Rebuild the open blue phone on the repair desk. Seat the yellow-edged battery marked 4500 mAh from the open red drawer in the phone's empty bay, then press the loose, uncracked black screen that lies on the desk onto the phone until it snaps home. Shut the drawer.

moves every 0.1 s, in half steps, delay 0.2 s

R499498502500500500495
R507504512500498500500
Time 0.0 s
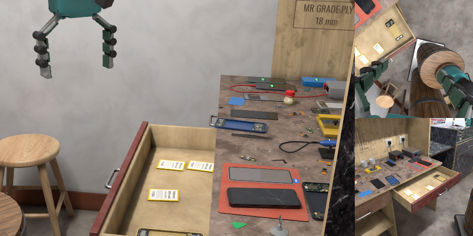C521 R456566461500600500423500437116

R517516528498494499489
R529528549498492499500
R539538568498488499484
R546544578498486496500
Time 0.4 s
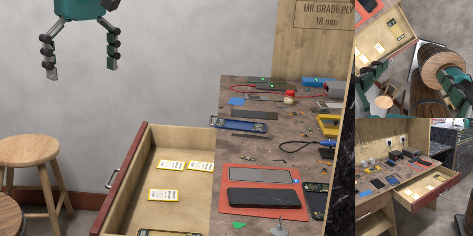C521 R459568465501600499424500435115

R549546581498486496493
R550546583499486497500
R550546583499486497494
R549546581499486497500
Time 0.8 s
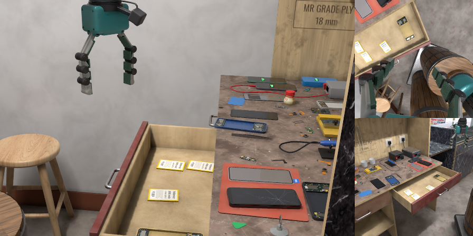C521 R469578482502600497431499428095

R549546581499484497494
R551546581499484497500
R551546581501486496495
R549546581501486496500
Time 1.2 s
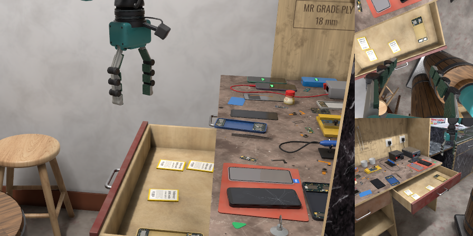C521 R480589499504600496440499420084

R549544581499486497494
R549544581498486496500
R549546581499486494500
R547546580501484496500
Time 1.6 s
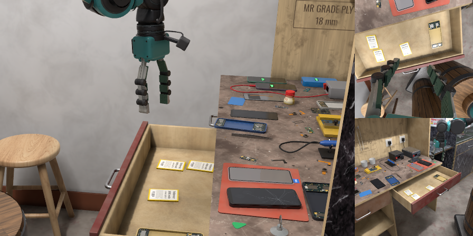C521 R491599517507600495448499414073

R547544580501484496500
R547544580501486496500
R549546581501486496500
R550546580499486497500
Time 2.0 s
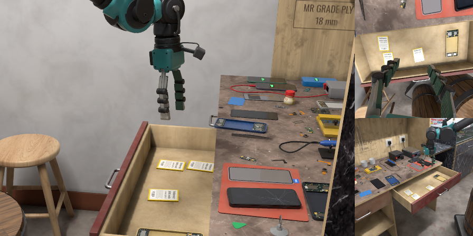C521 R502610535511599495458499409074

R549544581499486497500
R549546581501486496500
R547548580501484496500
R543556573501486496500
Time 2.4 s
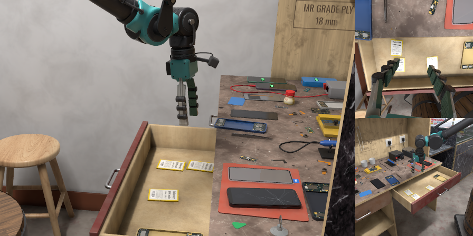C521 R513621552513599495468499405074

R538568562501488496500
R527580545501492496500
R516586530
R507576514501498498500
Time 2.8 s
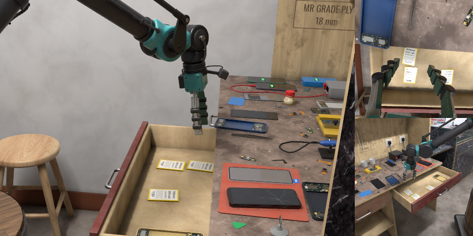C521 R523635567516599496477499403074

R501556503
R498530499
R498510499
hold
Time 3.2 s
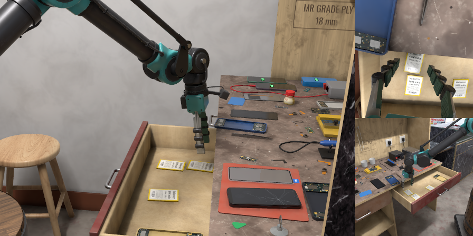C521 R524650570517598496479500402074

hold
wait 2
R498494499
R496492499
hold
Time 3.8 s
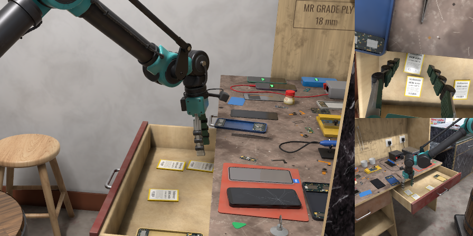C521 R524651570517599496479500402074

hold
R500498500
hold
R499512497
R498534496
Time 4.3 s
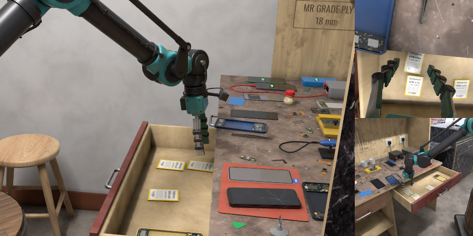C521 R524650570517599496479500402074

R498550496
R495558497
R497550498
R498534499
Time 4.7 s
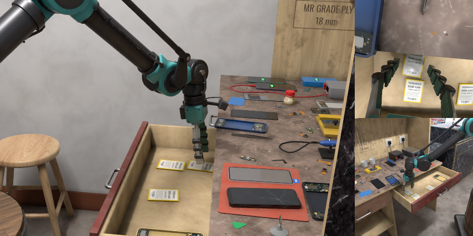C521 R524659569517598496479500402074

R498516499
hold
hold
R498498499
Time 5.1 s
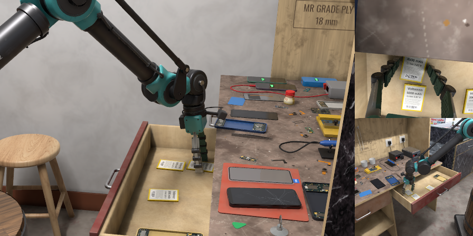C521 R524665569517598496479500402074

R498492499500500500490
R498490499500500500490
R497492501500500500471
hold
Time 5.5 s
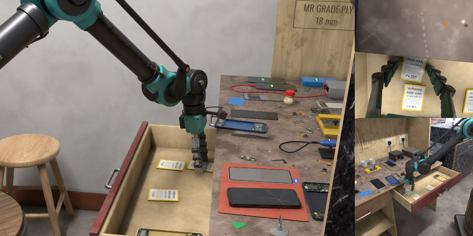C521 R524664569517599497479500402074

R498496499
hold
hold
hold
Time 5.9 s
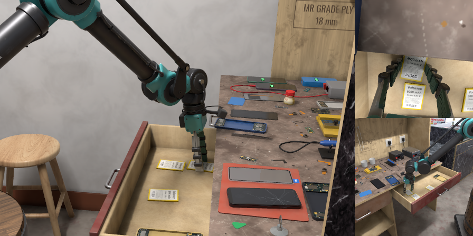C521 R523664569517599496479500402059

hold
hold
R493476500
R486454500
R474432502
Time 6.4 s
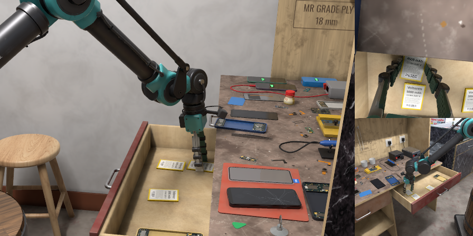C521 R523663569517599496479500402059

R469418503
R474404502
R489400502
R507402505
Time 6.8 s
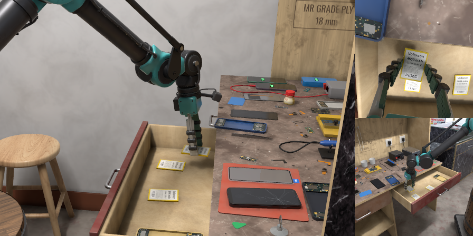C521 R518648570517599496479500402059

R525408512500502500500
R554434524
R576464535501504498500
R589488539
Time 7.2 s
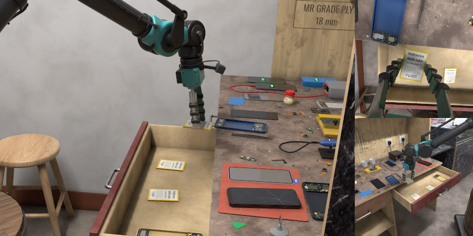C521 R521628572516599496478500402059

R591500540499502497500
R587506540499502497500
R579506537
R561504527502502497500
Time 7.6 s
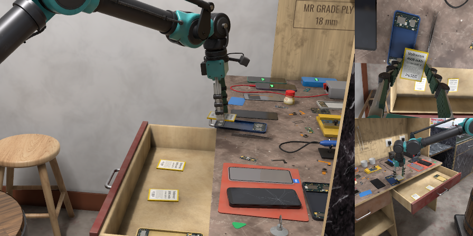C521 R540626580516599495476499403059

R543504519
R520502509
hold
hold
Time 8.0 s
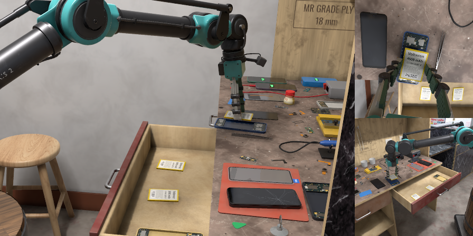C521 R552628585517598495475500403059

hold
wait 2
R499512504500498500500
R500528507
R499530504500498500500
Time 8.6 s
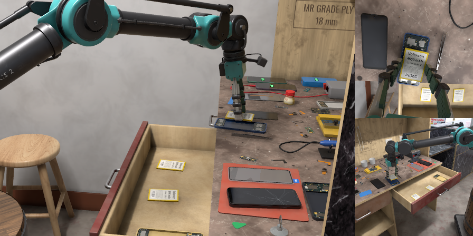C521 R552628585517598495475500403059

R499522502
R497510501
R497502501500500500510
R498496499500500500509
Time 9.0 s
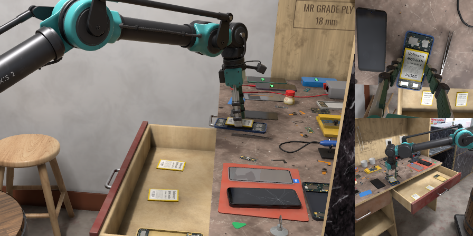C521 R552634586517598496476500403059

R498496499
hold
hold
hold
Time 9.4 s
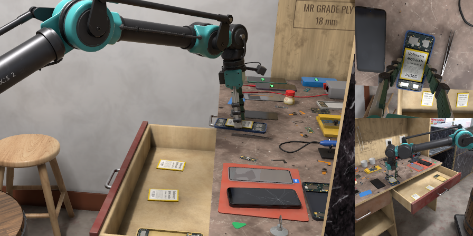C521 R552635587517598496476500403060

hold
hold
hold
hold
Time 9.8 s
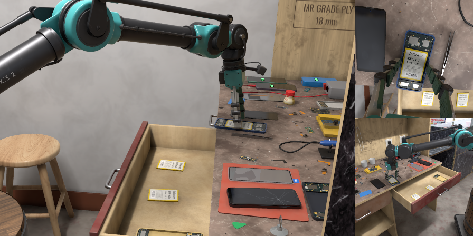C521 R552635587517598496476500403068

hold
R497476501499500494500
R499456504498498489503
R502452518496498481500
R508462534494496474506
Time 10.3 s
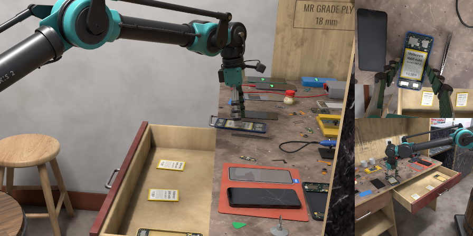C521 R552632587519598495476500403068

R511478551493494468500
R514494561494494467509
R517502565494492467500
R517502565494492467503
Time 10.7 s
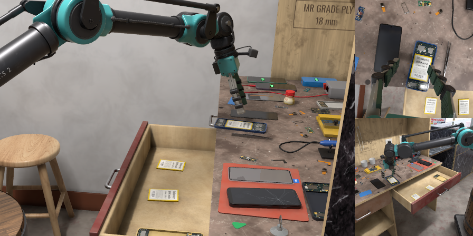C521 R555626595538592492479500402075

R515502563495494468500
R514502558496494471500
R511500544497494476500
R505500528500496483500
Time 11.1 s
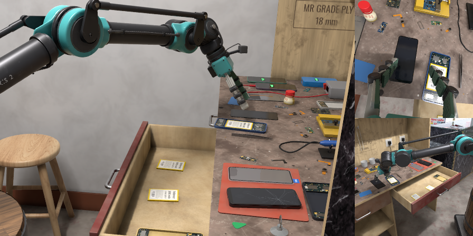C521 R558627609558581490484500401081

R501498513500498490500
R499498504
hold
hold
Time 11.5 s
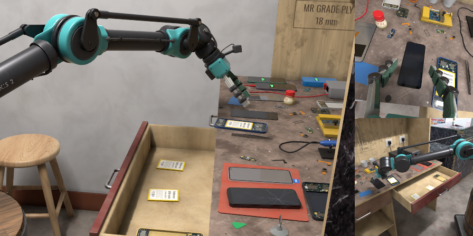C521 R560627614566574491486500401081

R499512497
R499528497500500500497
R501538498
R499536497
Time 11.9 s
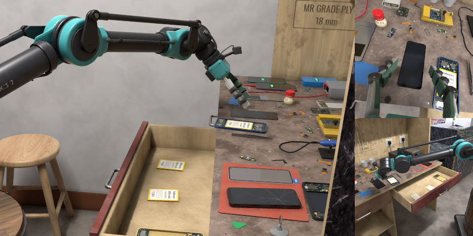C521 R560629614566574491487500401081

R499528497
R498518499
hold
R498504499
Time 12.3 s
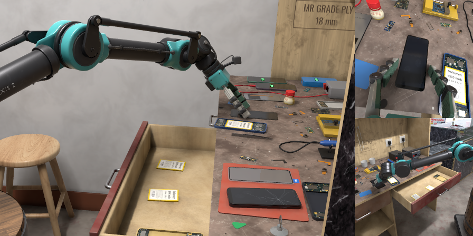C521 R560637614566574491487500401078

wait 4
R497500501
R496496499500502500490
R496496499500500500490
R496496499499500502476
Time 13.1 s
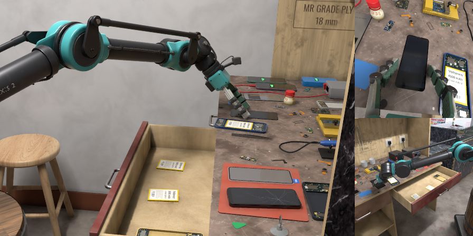C521 R560637614567574491486500401078

R498496499
hold
R499498497500500500500
hold
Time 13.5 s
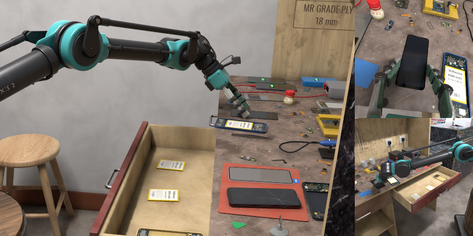C521 R560636614566574491486500401068

hold
hold
R499476497
R496454492
R481450470500504500500
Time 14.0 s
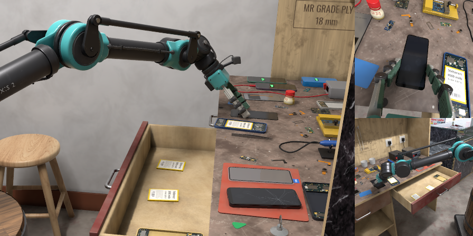C521 R560636614566574491486500401067

R470460445500506500500
R461476430500508500500
R458490423500508500500
R456498422500510500500
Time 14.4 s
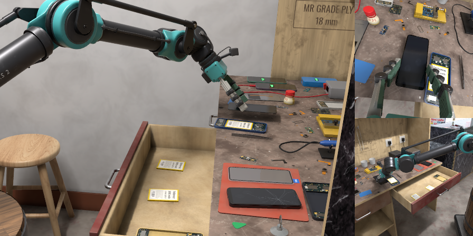C521 R556627606566574489484500401067

R460502427499510502500
R470512448
R483520472499504502500
R492516490
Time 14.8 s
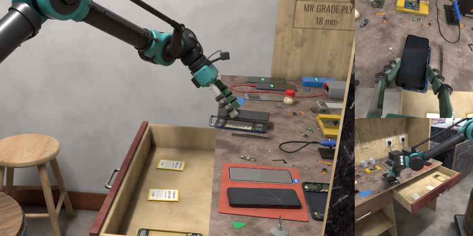C521 R547628590566574486478501402067

R497504498
hold
hold
R498504499
R498512499
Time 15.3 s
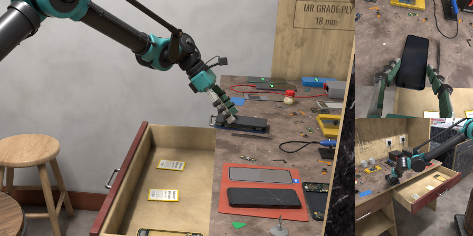C521 R546631588565575484477500403067

R498512499
R497508501
hold
R500498500500500500510
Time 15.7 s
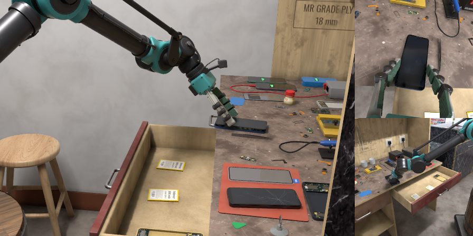C521 R546633588565574485477500403067

hold
R498498499
hold
hold
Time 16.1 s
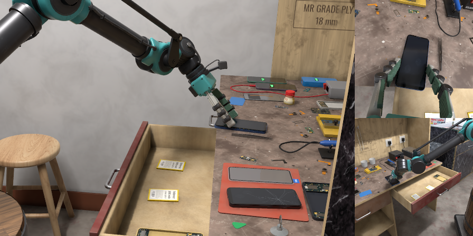C521 R546634588565575485477500403070

hold
R500484500501500506460
R504474498503500514460
R511478495506500523460
R516490494507500529500
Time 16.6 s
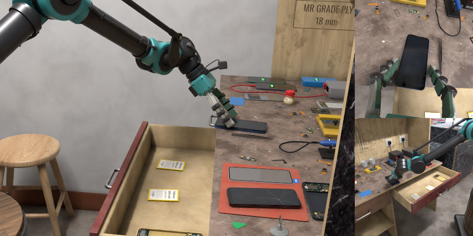C521 R546633588564576485477500403077

R521496495507500532460
R521496495509500533467
R522496493508500534500
R519496494508500534500
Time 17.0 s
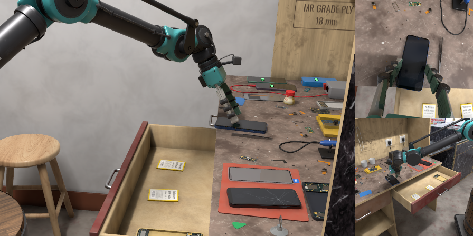C521 R549631587547587488477499403054

R518496495509500533500
R519496494510500528500
R515496496507500522500
R508498496504500515500
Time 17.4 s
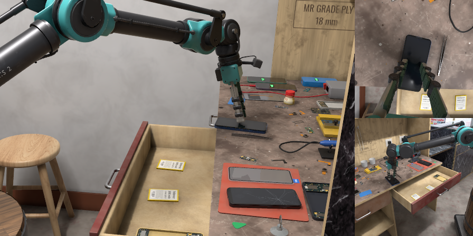C521 R553631586524597493476499403034

R501504498
R501510498
R497514501
R498512499
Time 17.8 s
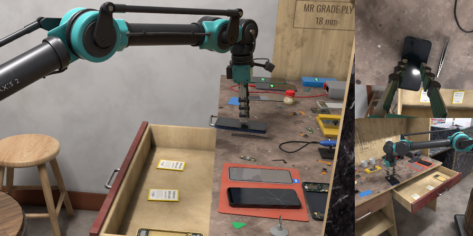C521 R556631585512599497476500403034

R498506499
hold
hold
R498504499
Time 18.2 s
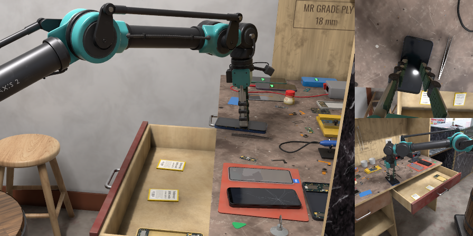C521 R556634585512599497476500403034

R498508499
R498512499
R500514500
R500518500
R500520500
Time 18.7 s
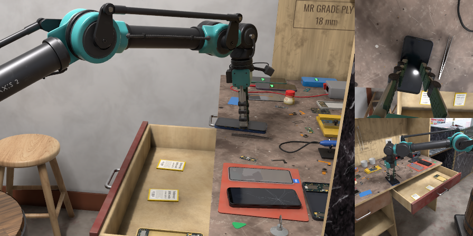C521 R556634585512599497476500403034

hold
hold
R500494500500500500507
R495470497
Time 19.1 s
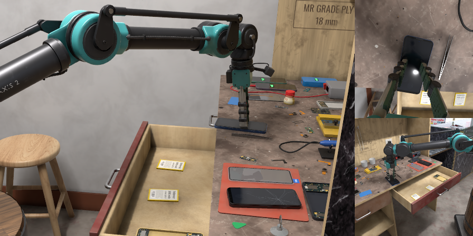C521 R556634585512599497476500403035

R468450483500498500500
R437444469
R413462457502496501500
R403484451501496503500
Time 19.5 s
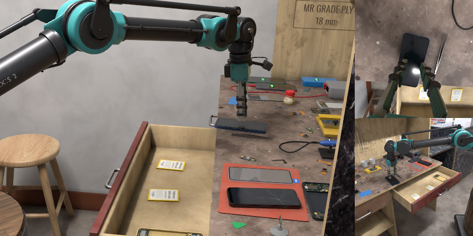C521 R552628583511599497477500403035

R398496447499496504500
R398496447499496504500
R398496447499496504500
R397496449498496506500
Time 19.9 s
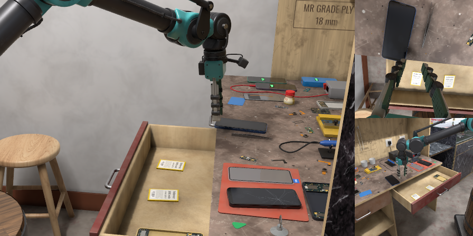C521 R531625573510599499480501402042

R398496450498496506500
R400496448499496504500
R400498448499496504500
R398498450501496506500
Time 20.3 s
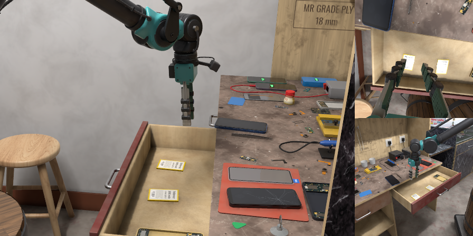C521 R509625562508600499483500401042

R398496450
R398496450498498506500
R398498450498496506500
R398498450498496506500
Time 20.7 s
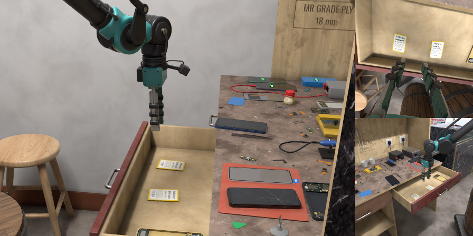C521 R487625550506600500485501401042

R398498447499496504500
R401502450499496504500
R406520453499496504500
R417544458499496504500
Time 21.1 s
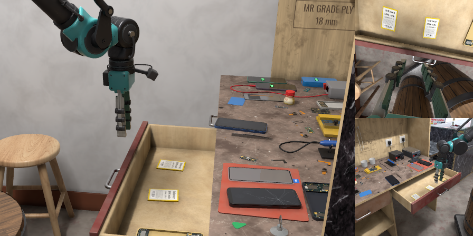C521 R466625539503600500488500401042

R444574472
R471594485
R491602496
R503596499
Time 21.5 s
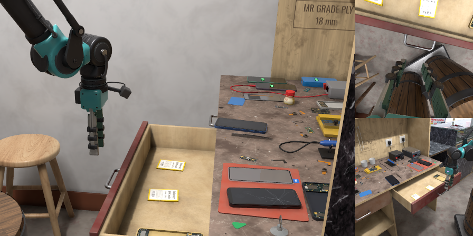C521 R451638532501600500490500400042

R514570500
R521540497
R514514497
hold
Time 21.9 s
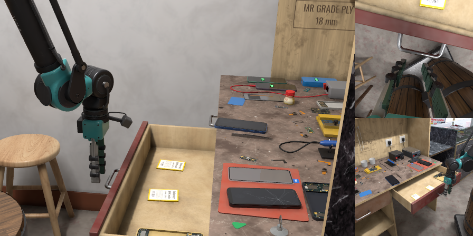C521 R452656531501600500490500400042

hold
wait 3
R500500500
R499500502
hold
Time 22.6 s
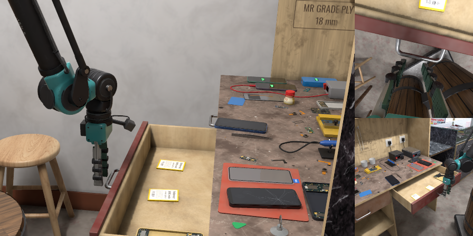C521 R453657531500600500490500400042

hold
hold
R517498497
R535498495
R553498493
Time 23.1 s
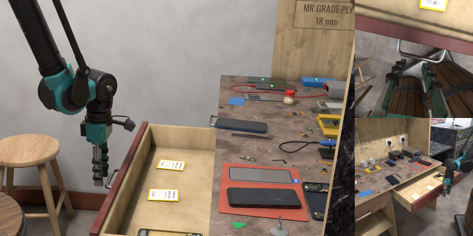C521 R453657531500600500490500400042

R568496493500500500500
R584496490
R596498490
R602498489
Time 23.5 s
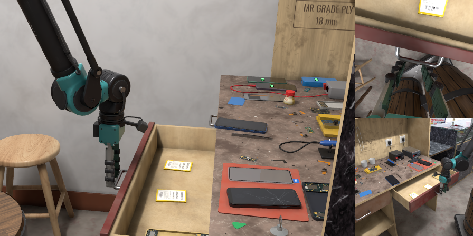C521 R463657530499600500491500400042

R602498489
R602498489
R602498489
R602498489
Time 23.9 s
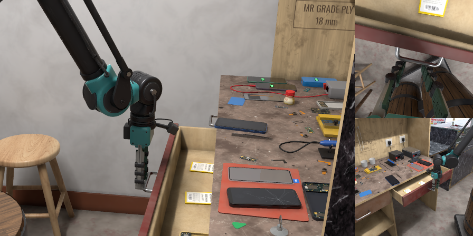C521 R484657528499600500491500400042

R602498489
R593498491
R578498492
R555498494
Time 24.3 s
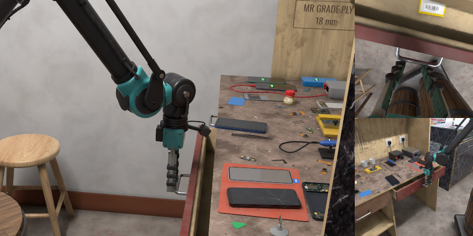C521 R505657526499600500491500400042

R537498496
R526498498
R520498499
R513498499
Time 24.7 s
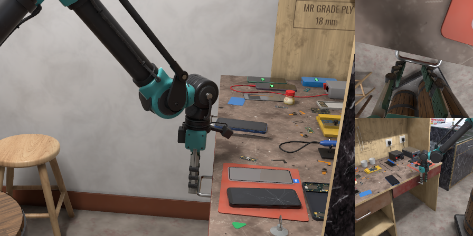C521 R517657525499600500491500400042

hold
hold
R486494500499502497505
R462488503499502497530
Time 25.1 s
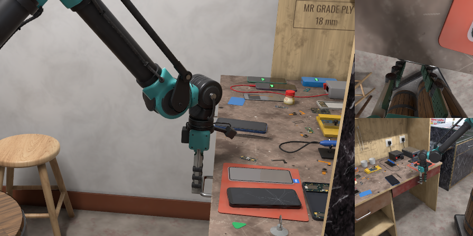C521 R518657525499600500491500400042

R441462505
R435438507501500498540
R446420504501500498540
R463414501500500500540
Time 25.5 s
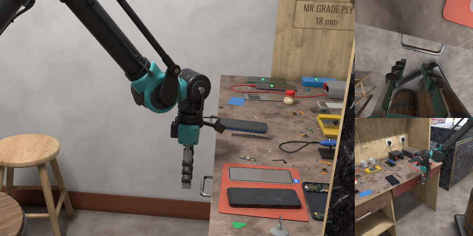C521 R510652526500600500490500400043

R477428501499500502540
R484450502500500500540
R492474502500500500533
hold
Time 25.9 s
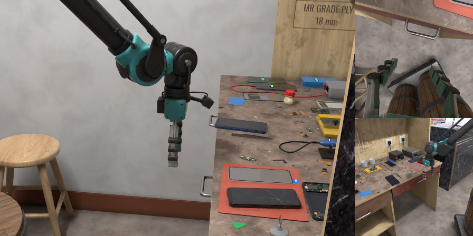C521 R503637526500600500490500400090

hold
hold
hold
hold
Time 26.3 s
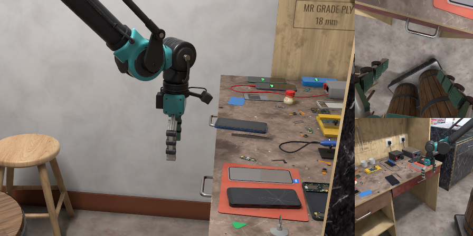C521 R502635526500600500490500400116

hold
hold
hold
hold
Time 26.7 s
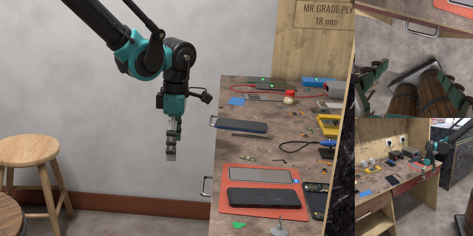C521 R502635526500600500490500400116

hold
hold
hold
hold
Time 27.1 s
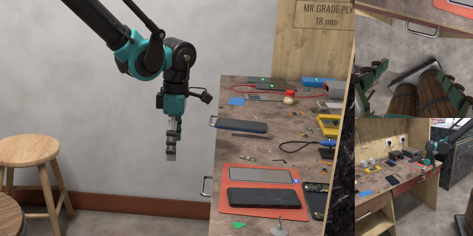C521 R502635526500600500490500400116

done
